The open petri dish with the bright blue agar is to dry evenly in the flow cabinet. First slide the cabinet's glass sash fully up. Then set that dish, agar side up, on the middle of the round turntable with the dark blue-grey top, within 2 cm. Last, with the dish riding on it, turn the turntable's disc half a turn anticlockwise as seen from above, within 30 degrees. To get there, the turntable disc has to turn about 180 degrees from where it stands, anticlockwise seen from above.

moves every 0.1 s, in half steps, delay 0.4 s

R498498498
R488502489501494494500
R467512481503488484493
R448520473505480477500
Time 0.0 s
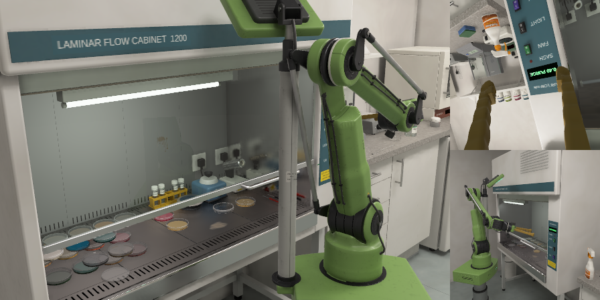C515 R637591708467527590406495467096e572520549

R439524469504476472500
R435526468504474470500
R434524466504474470493
R436524466504474470500
R435526468504474470500
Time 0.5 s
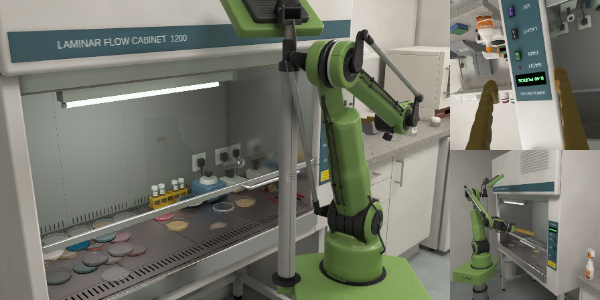C515 R629594705461529587410507457089e570521546

R435526468504474470500
R436526466504474470492
R436526466504474470500
R434526466504474470500
R436524466504474472500
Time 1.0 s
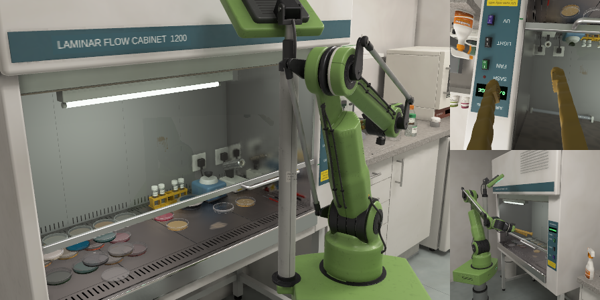C515 R612601697452538579427532440082e567524537

R436524466506474473493
R438526467506474471500
R438526467504474470500
R436526466504474470500
R436524466504474470492
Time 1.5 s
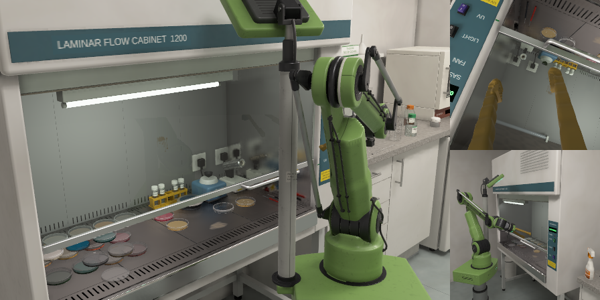C515 R595609689446549569454551428073e568530524

R436524466504474470500
R438526467504474470500
R437526469506474473500
R438526467506474473493
R437524469504474472500
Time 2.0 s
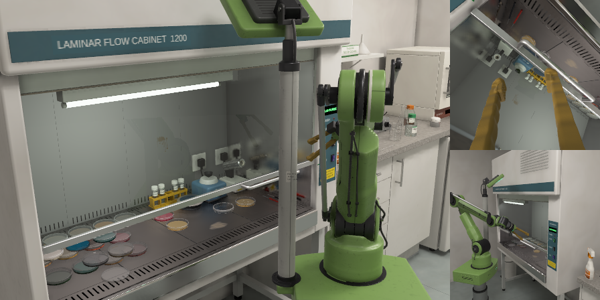C515 R578616681447561559487563423060e578536509

R439522469504476472500
R441522469504476472493
R443522468503476474500
R443524472503476474500
R445522472503478476500
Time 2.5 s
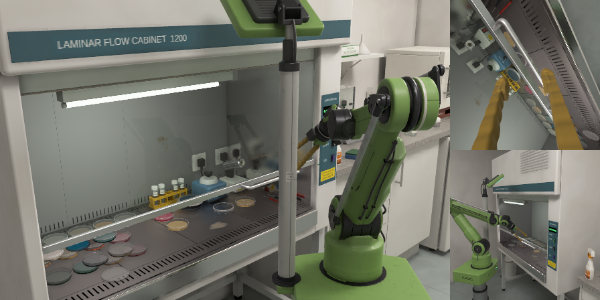C515 R562624674452572550521565427052e601540501

R452518476502482480500
R473510484500488488500
R489500492
hold
hold
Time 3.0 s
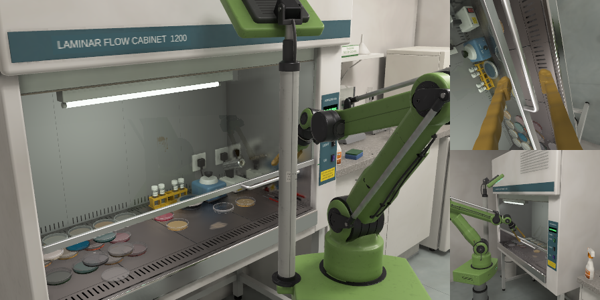C515 R548630667461581544550559436045e626538509

hold
R499498496
R499496494
R497496493
R497496493
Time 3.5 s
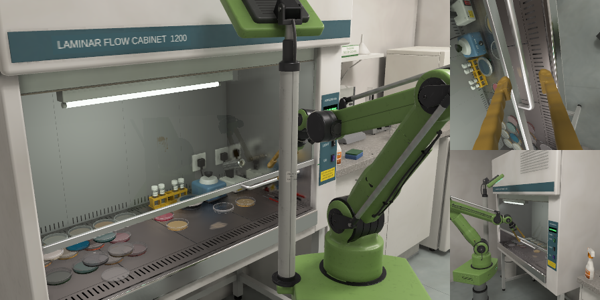C515 R546631666462582543554557438045e630537513

hold
hold
R488516508
R480536518500500500489
R473548529
R475550530500500500500
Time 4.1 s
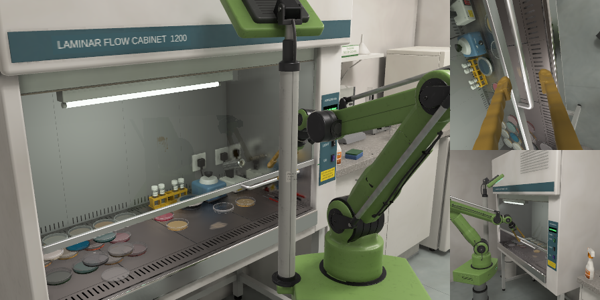C515 R546631666462582543554557438045e630537513

R477546524
R479536512
R489520506
hold
hold
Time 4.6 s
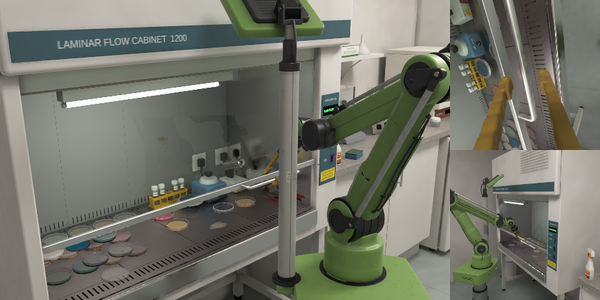C515 R541640672462582543554557438037e624528527

R498496498500500500466
hold
hold
hold
hold
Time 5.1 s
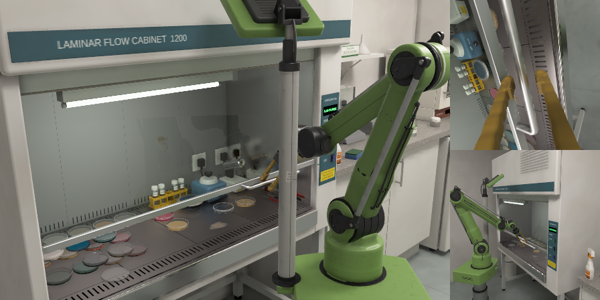C515 R539646674462582543554557438034e620523536

hold
hold
hold
hold
hold
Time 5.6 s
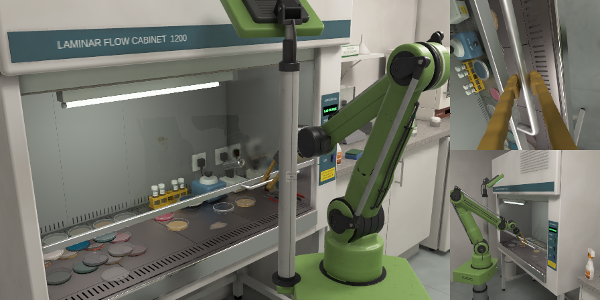C515 R538646674462582543554558438010e620523536

R499474496
R499448496
R499414496
R499396496
R499386496
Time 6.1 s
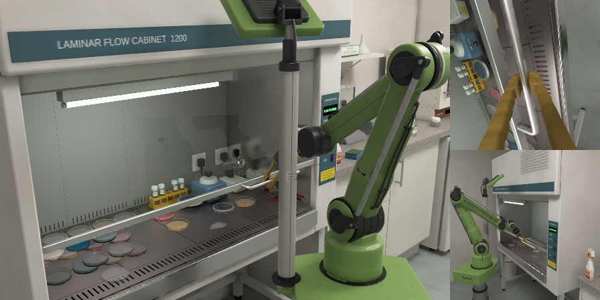C515 R538646674462582543554557438009e620523536

R499384496
R499384496
R499380494
R499380494
R499382494
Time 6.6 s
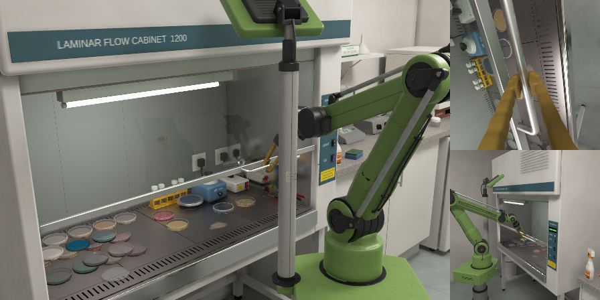C515 R538627674462582543554557438009e627530524

R499390494
R499396494
R499412494
R499432494
R499462494
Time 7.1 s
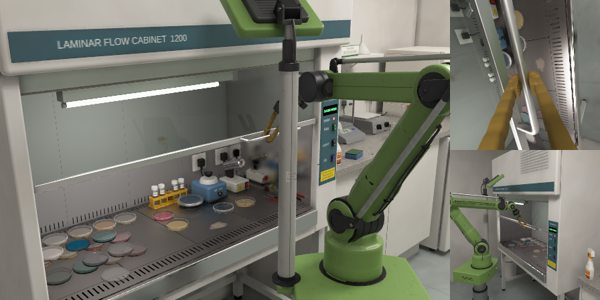C515 R538598674462582543554557438009e631534517

R499482494
hold
hold
R499492494
R499488494
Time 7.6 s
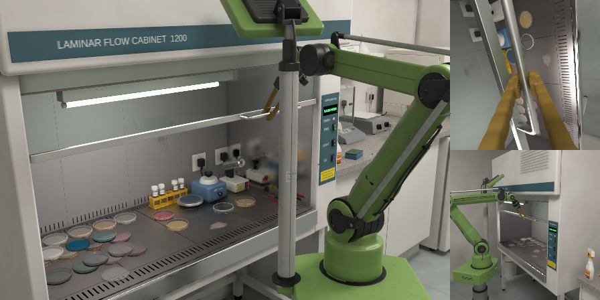C515 R538579674462582543554557438009e631534518

R499484494
R499478494
R499478494
R499478494
R499480494
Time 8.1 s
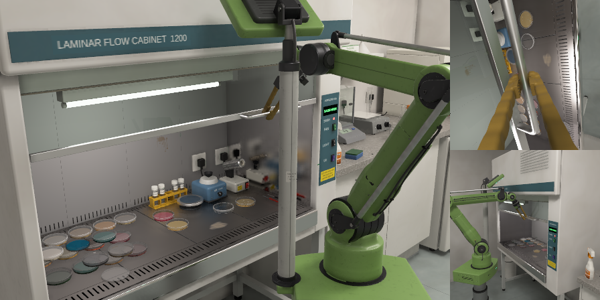C515 R538579674462582543554557438009e631534518

R499480494
R499478494
R499478494
R501494494
hold
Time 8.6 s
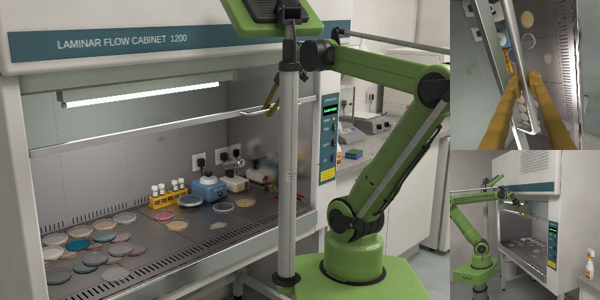C515 R538575674462582543554557438009e631534518

hold
hold
hold
hold
R499498496500500500521
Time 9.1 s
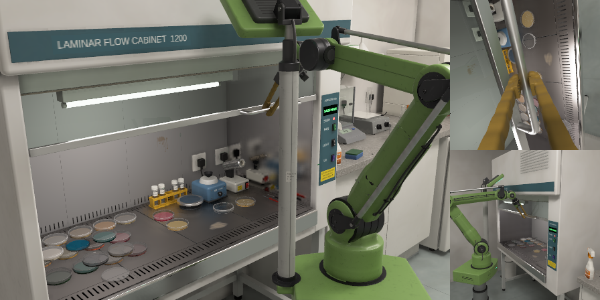C515 R538575674462582543554557438009e631534518

hold
hold
hold
hold
hold
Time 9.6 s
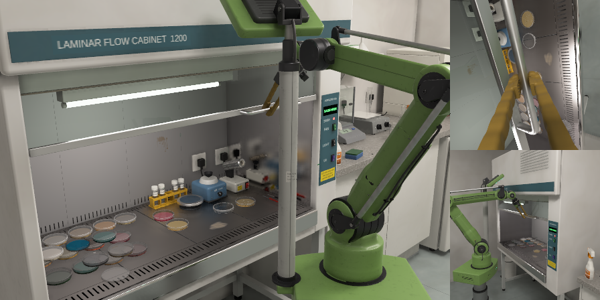C515 R538575674462582543554557438009e631534518

R500492492
R510476480
R524462464500500498513
R540466447
R548478438500500500520
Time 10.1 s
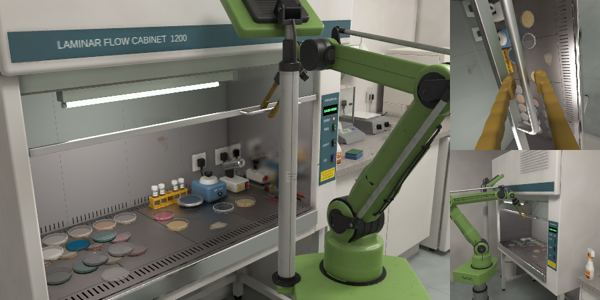C515 R538575674462582543554557438030e631534518

R548490438
R537496450
R518498473
hold
hold
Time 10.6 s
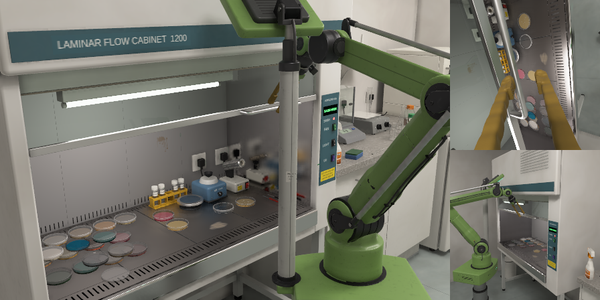C515 R546569665462582543554557438036e632541508

R498500500
hold
hold
hold
hold
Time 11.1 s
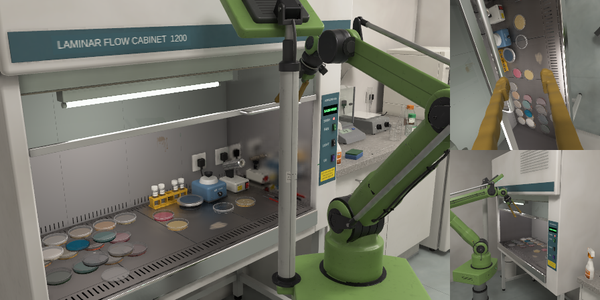C515 R552568659462582543554557438050e631546501

R497500495
hold
hold
hold
R496502497
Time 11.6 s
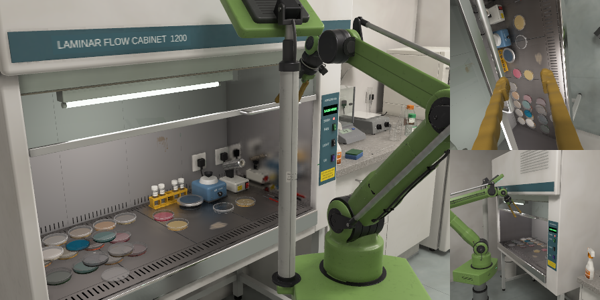C515 R552569659462582543554557438050e632546501

R496510497e465486519
R497522495e465500519
R499532496e466512517
R499540496e466516517
R497552495e466520515
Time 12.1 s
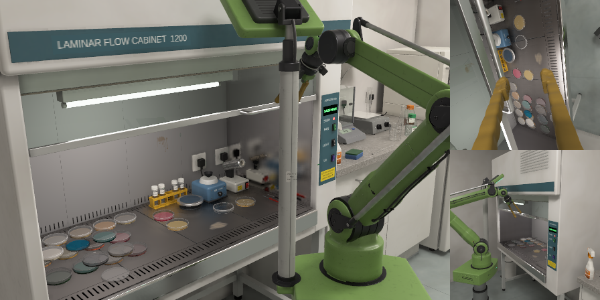C515 R552569659462582543554557438050e632546501

R497554495e468520516
R496548497e468518518
R496542497e466518517
R498540498e466520517
R499544496e466522517
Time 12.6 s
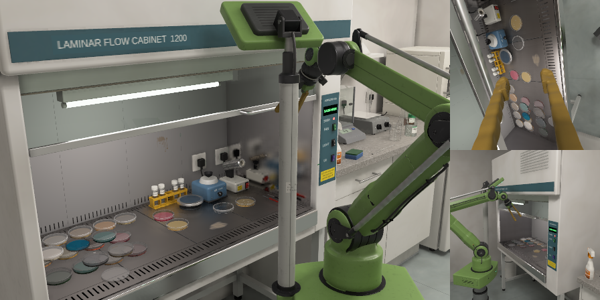C515 R552579659462582543554557438050e632555501

R497546495e468522516
R497546495e470522516
R497544495e468520518
R498542498e468518516
R498542498e468518518
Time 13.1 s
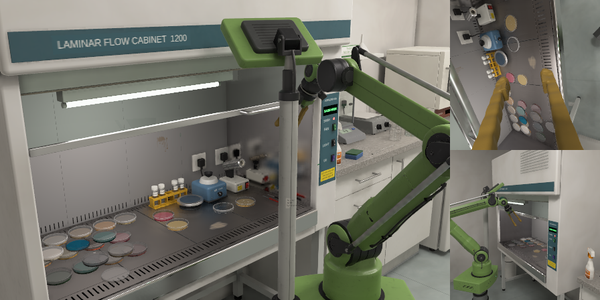C515 R552591659462582543554557438050e632567501

R497540495e468520518
R497542495e470520516
R499540496e468520516
R498544498e468520516
R497542495e470520516
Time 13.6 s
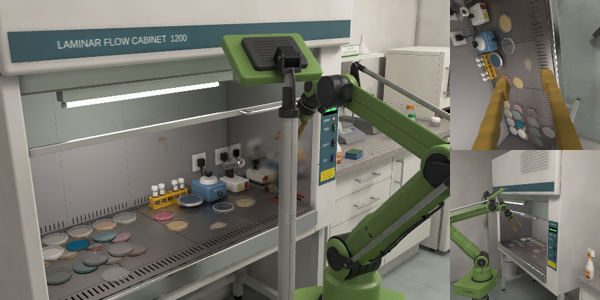C515 R552603659462582543554557438050e632579501

R496538497e470520518
R499528496e470518518
R498518498e468506518
hold
hold
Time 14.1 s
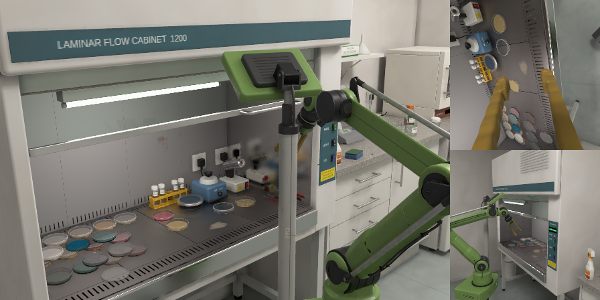C515 R552615659462582543554557438050e632590501

hold
R497502495
hold
R496502499502498500500
R482510517506492499500
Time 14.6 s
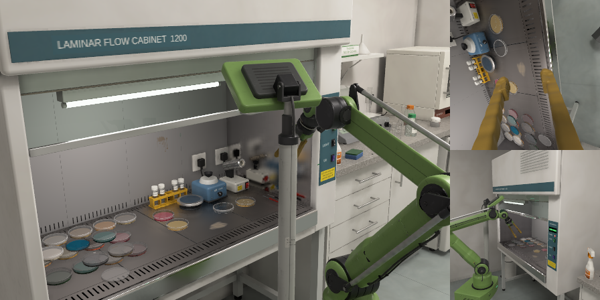C515 R552619659462582543554557438050e631596502

R465522540511482496506
R450536561513474495500
R443542576517468495500
R440544582520466494500
R440544582520466494509
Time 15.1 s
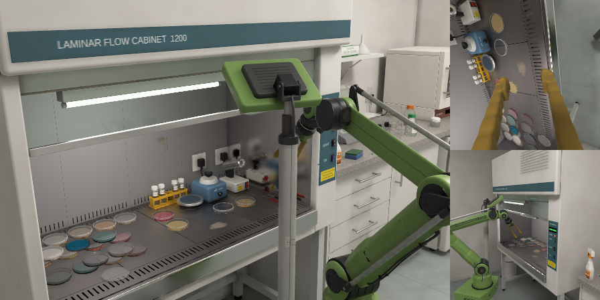C515 R550620660461581544556558441050e631595502

R439544579519466496500
R440542573519466496500
R439540567520466494500
R439542575520466494508
R439544577520466494500
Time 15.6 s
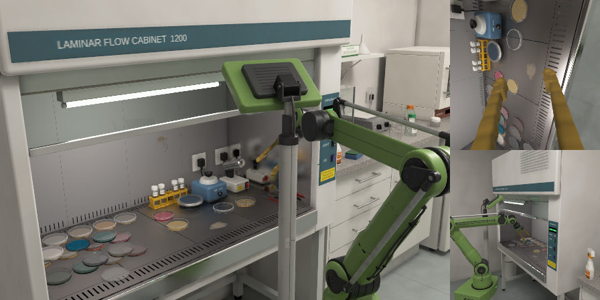C515 R536631679453577544572562468061e624583518

R440542573519466496500
R438542573519466496500
R437542569520466494508
R434542562520466494500
R430540559520466494500
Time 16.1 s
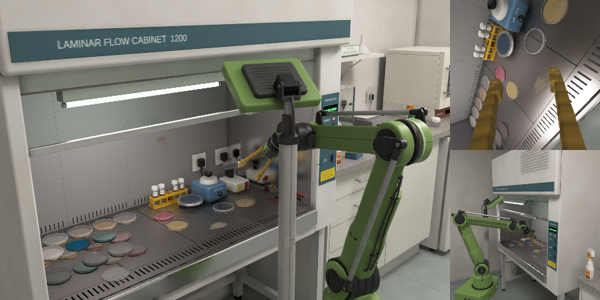C515 R520643700444572540579561502073e613571542

R426540550520466494500
R421540545518466493507
R417538536518466493500
R414538529520466494511
R407536517519466496500
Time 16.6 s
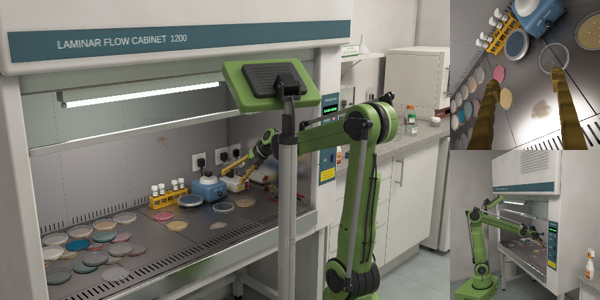C515 R503654718436569534576554536081e601565570

R403534506517466495500
R395532493518468493500
R394530480518468493500
R394524468515472495500
R396520458513474497500
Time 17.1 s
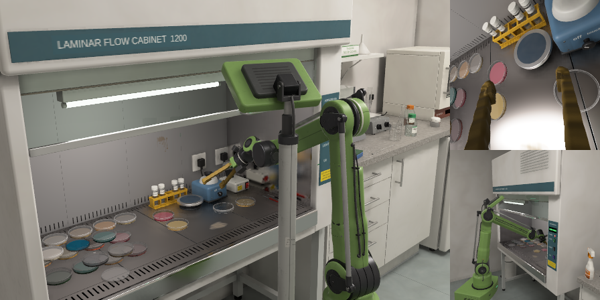C515 R481665727430567525563541566096e589566594

R401516447511476496500
R404512439511480496500
R408508432509482496500
R411506426509484498500
R414506425507486497500
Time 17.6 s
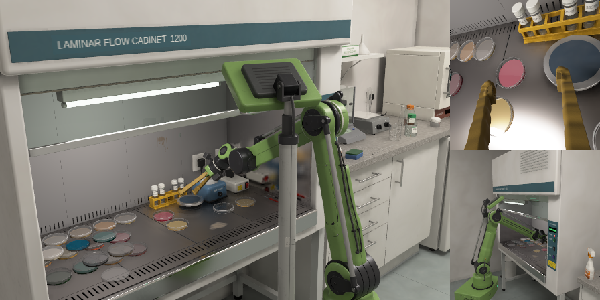C515 R454673721428568515544527586096e576570606

R416504423507486497500
R416502421507486497500
R416502421506486499500
R415502419506488499500
R416504421507488497500
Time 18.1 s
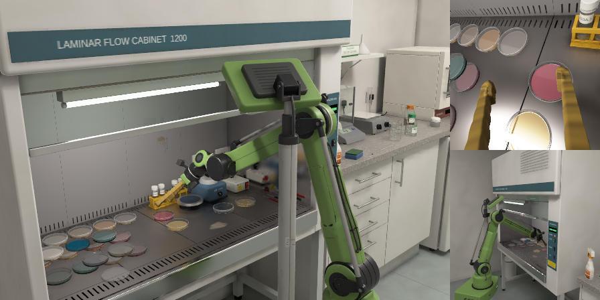C515 R428676702429570509530517594096e566572605

R416502421505486497500
R416504421505486497500
R416504421507486497500
R419504420507488497500
R416504421506488499500
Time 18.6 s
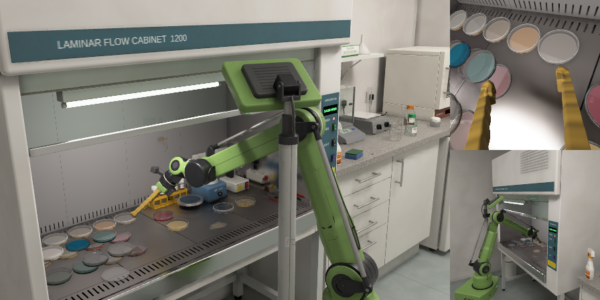C515 R408677684430571506520511597096e559574604

R416504421506486499500
R416502421507486497500
R420504424505488497500
R428502432504488499500
R440502443504490499500
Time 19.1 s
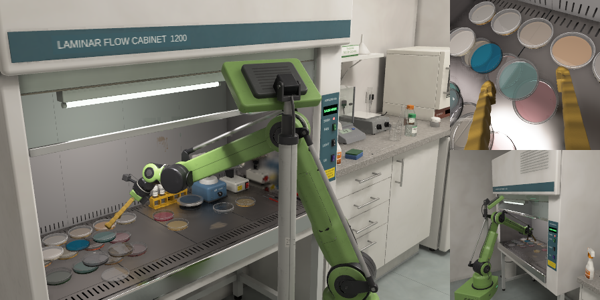C515 R387678664432573502509505599096e548578601

R467500464
R487500485
hold
hold
hold
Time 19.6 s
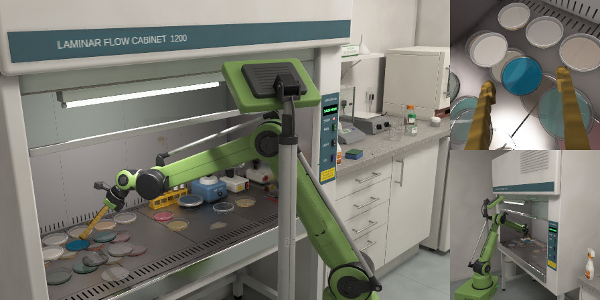C515 R366679645434575499498500600096e534584598

hold
R502498500
R502498502
hold
hold
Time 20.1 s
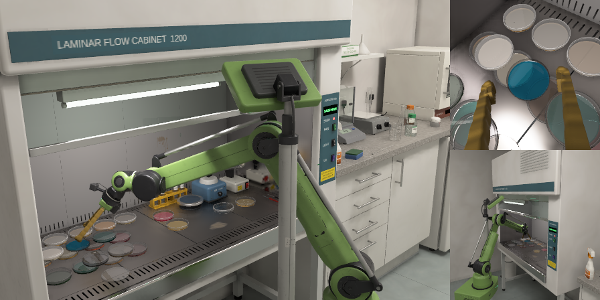C515 R366679644433575499498500600096e534584598

hold
R490512500
R482526500
R475540501
R480540500
R486538499
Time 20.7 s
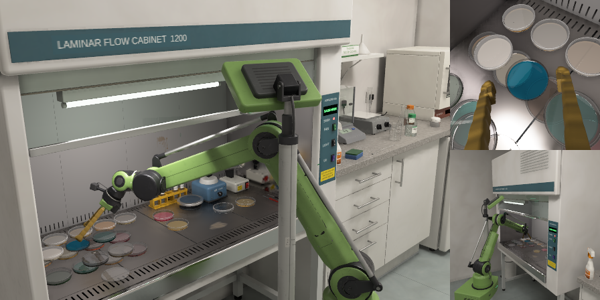C515 R366679645433574499498500600096e534584599

R493528496
R496514497
hold
hold
R500500498500500500486
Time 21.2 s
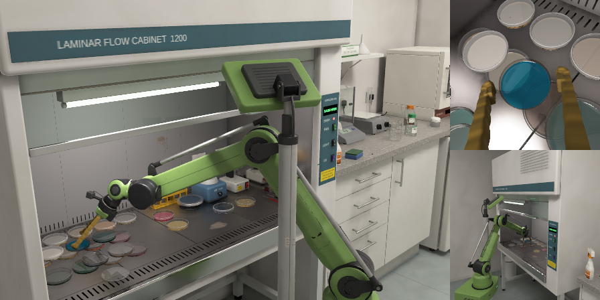C515 R361688645433574499498500600096e528589601

hold
hold
R498498498
hold
hold
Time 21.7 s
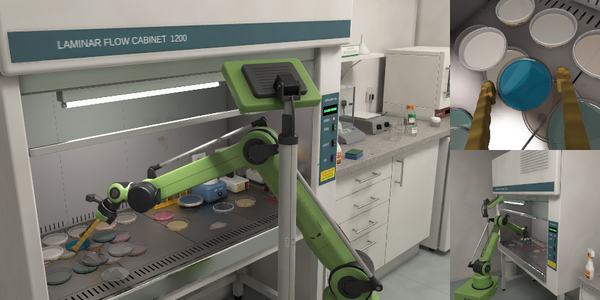C515 R361690645433574499498500600096e527589601

hold
R500498498500500500496
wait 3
R500482498
R502464498
R511444506502502500500
R520438521502508500500
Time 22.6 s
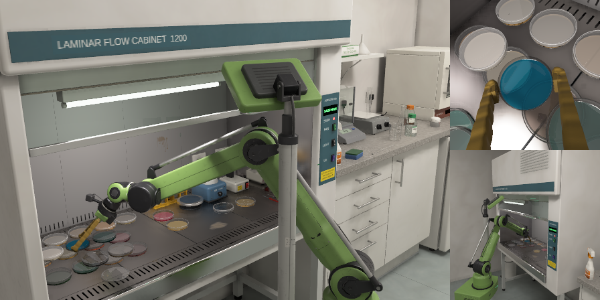C515 R361690645433574498498500600085e527589601

R540450541500514500500
R555476558500520500500
R566490567500524502500
R566496567502526500500
R567496569502526498500
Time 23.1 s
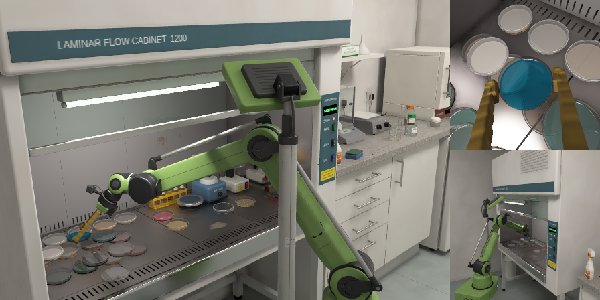C515 R363680647433575500500500600085e531586600

R567496569500524498500
R567496569500524500500
R567496571500526500500
R569496572502526498500
R571494572502526498500
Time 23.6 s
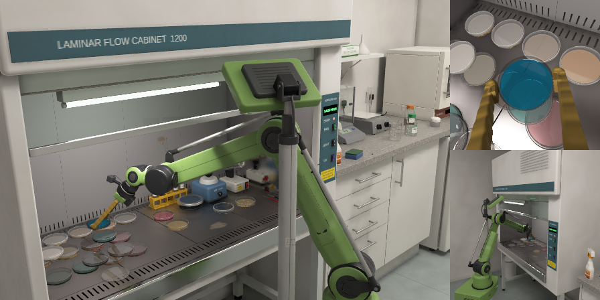C515 R379677665434574514520500598085e542580600

R571496572500526498500
R571496572500526498500
R571496572502526498500
R571494572502528500500
R573494572500528500500
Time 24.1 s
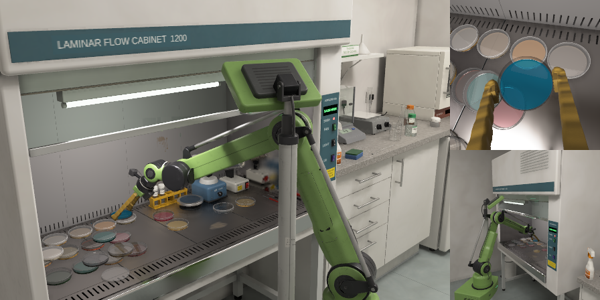C515 R396676684439574527541500591085e551576601

R572496574500528498500
R574494575502528498500
R574496575502528498500
R574496575500526500500
R576496577500528500500
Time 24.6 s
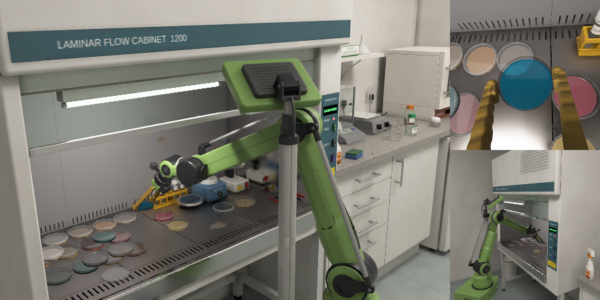C515 R415675703447574541561501579085e558574602

R576494577500528498500
R574494575502528498500
R574494575502528498500
R573494572502528500500
R564496564500524500500
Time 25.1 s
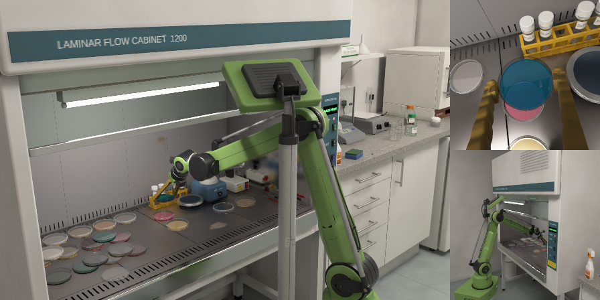C515 R437675726459574553580501561085e564573605

R553496550500520498500
R529496527
hold
hold
hold
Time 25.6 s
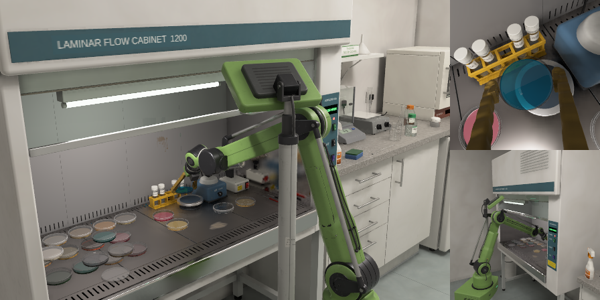C515 R453674743471574560590501543085e565573609

hold
hold
hold
hold
R501514496
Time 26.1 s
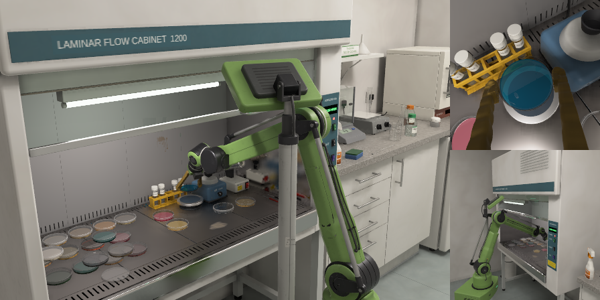C515 R457674747475574562592500538085e565573610

R503532495
R503546495
R503546496
R500538498
R500524498
R501510496
R500502498500500500511
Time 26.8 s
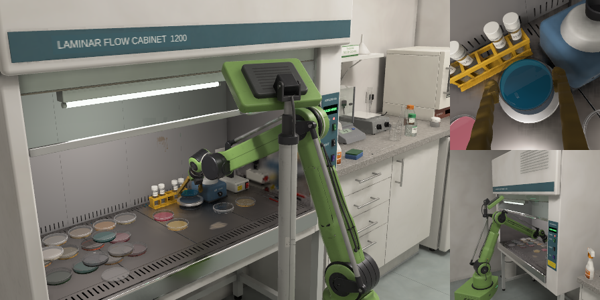C515 R458681746474574562592500538085e564574611

hold
hold
hold
hold
hold
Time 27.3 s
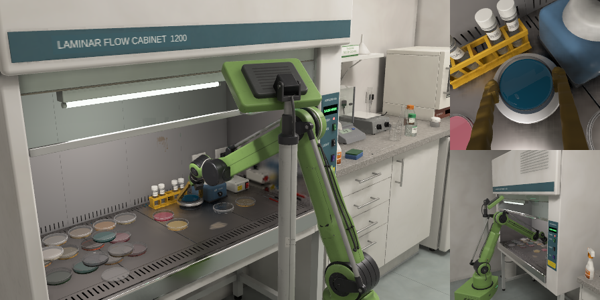C515 R458686746474574562592500538086e562575613

R498494500503496496500
R496492501504488491500
R495488503505482485500
R495486505508478481500
R495488505508476479500
R495494503508478481500
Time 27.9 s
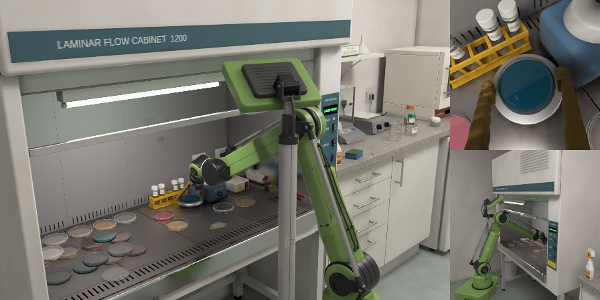C515 R458685747474574562591498540096e562575613

R495500503507482485500
R498502502504488491500
R498502500503494495500
hold
hold
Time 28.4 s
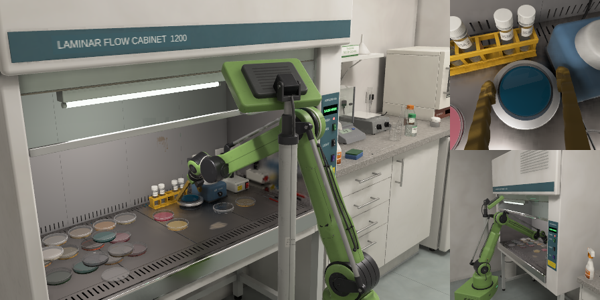C515 R457683748475574562580481556096e562575613

hold
R500500498504496493500
R499498494505488487500
R500494492508480481500
R500492490511474478500
R502492488512472474500
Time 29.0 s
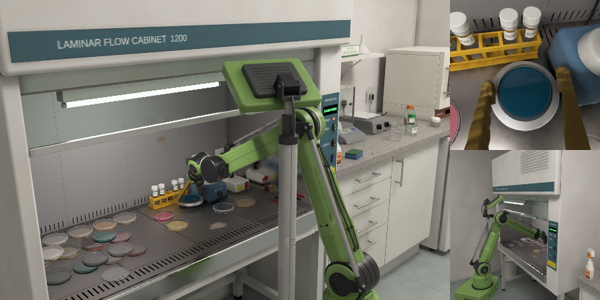C515 R456683748474574562577478560096e562576613

R502492488512470474500
R502492488512470474500
R504492491512470474500
R504494491512470474500
R504494493512472474500
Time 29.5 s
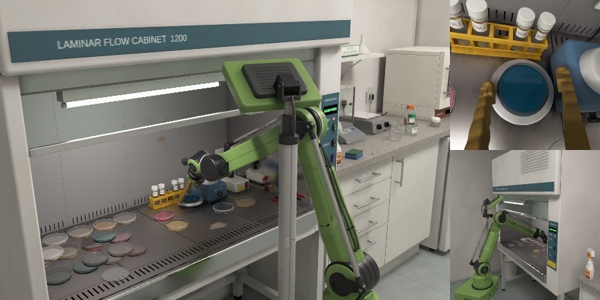C515 R456681746474574562555459573096e563574611

R506496493511472476500
R505498495511470476500
R507498495511470476500
R505498497512470474500
R506500499512470474500
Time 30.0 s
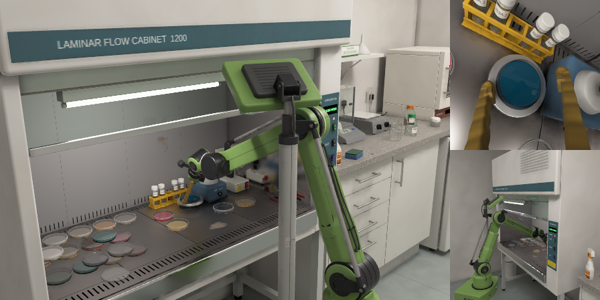C515 R457679744475575562527444579096e564574610

R504502499513472476500
R504502501513472476500
R504504503511470476500
R504504503511470476500
R504502501513472476500
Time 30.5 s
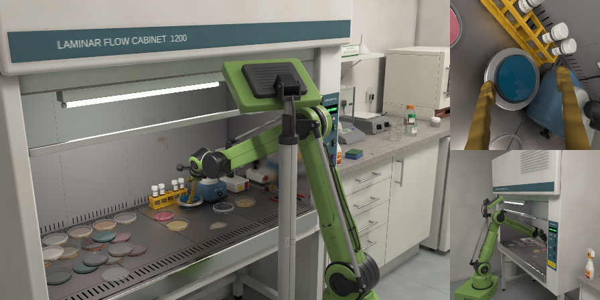C515 R459678743475575561492435576096e566573609

R502502502513472476500
R502504502511470476500
R503504505511470476500
R503504505511470476500
R501506504511470478500
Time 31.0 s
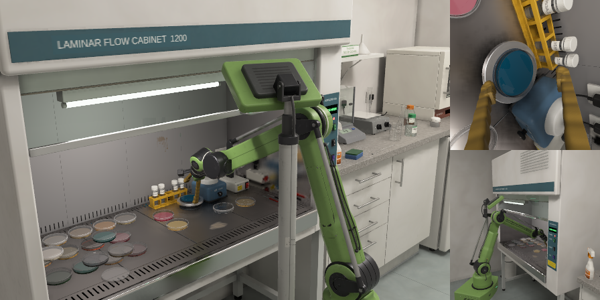C515 R460678743475575562459434563096e566573608

R499506504511472478500
R499506506511472476500
R499508506511470476500
R498508508511470478500
R496508507511470478500
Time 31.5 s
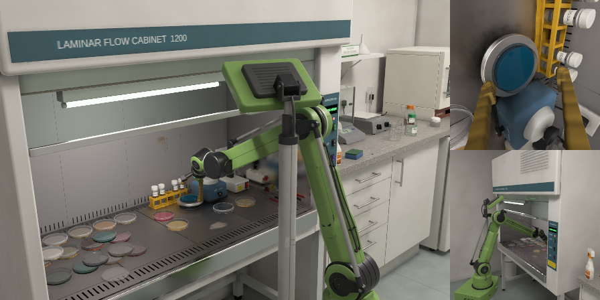C515 R460679745475575561431442543096e566573609

R494510507511470478500
R494510507511470478500
R492512507511472478500
R492512507511472478500
R493510505508476481500
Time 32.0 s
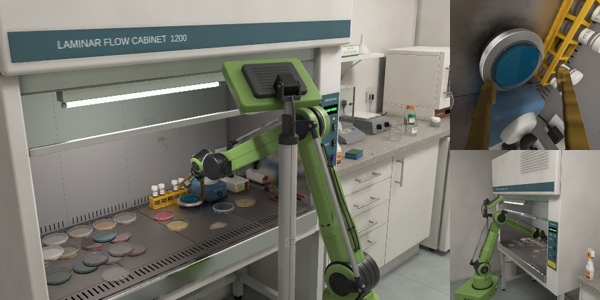C515 R460680747475575562411457516096e565574611

R493508505505484487500
R496506501503492495500
hold
hold
hold
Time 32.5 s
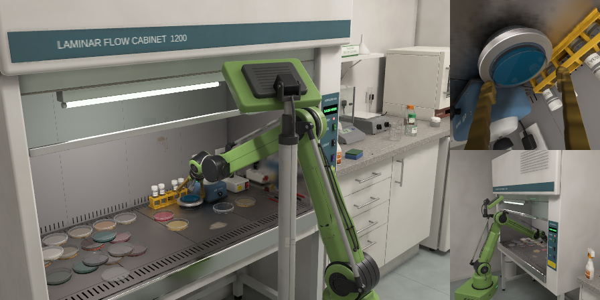C515 R458683749475574562404475491096e563575613

R500484498
R501464496
R498446489500500502500
R494444480
R483458464
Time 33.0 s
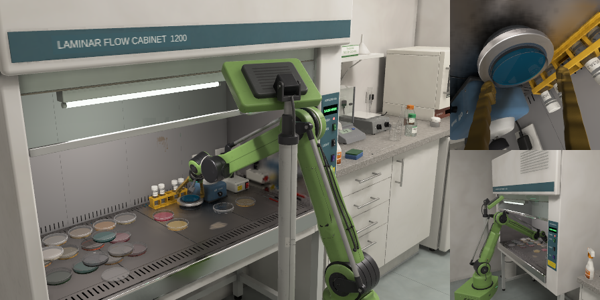C515 R458683749475574562403477489096e562575613

R472478447
R464490437
R463494433
R460494428
R458494426
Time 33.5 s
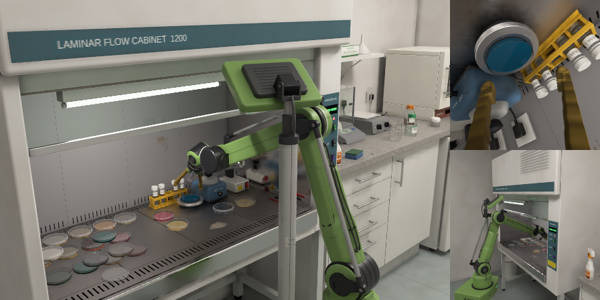C515 R456672744475574562404476489096e566573608

R455494423
R455494421
R460494428
R469496442
R482498468
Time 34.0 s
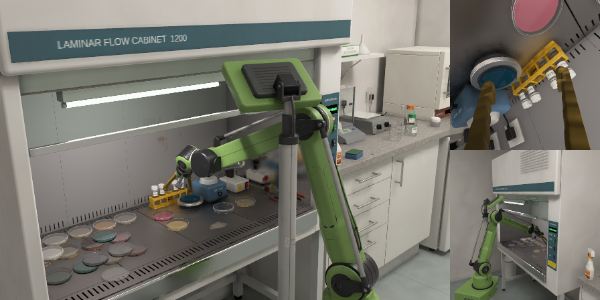C515 R446671726475574563404476489096e566571602

R493498486
hold
hold
hold
hold
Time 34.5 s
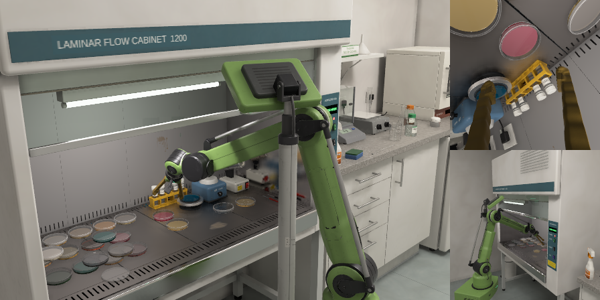C515 R438670712475574563404476489096e565571598

R500498498
hold
hold
hold
hold
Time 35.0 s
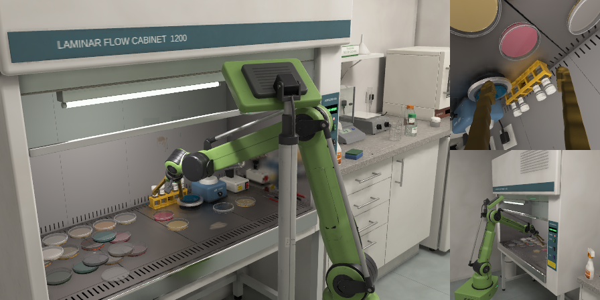C515 R438670713474574562404476489096e565571598

hold
hold
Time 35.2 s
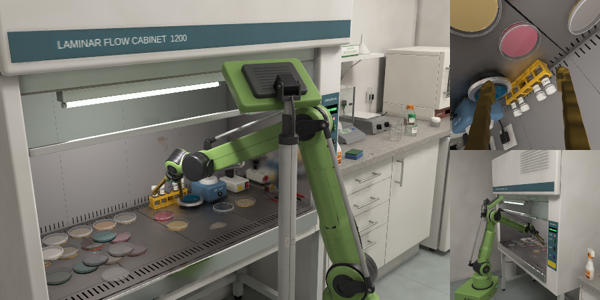C515 R438670713474574562404476489096e565571598

hold
hold
hold
hold
hold
R500498498
done
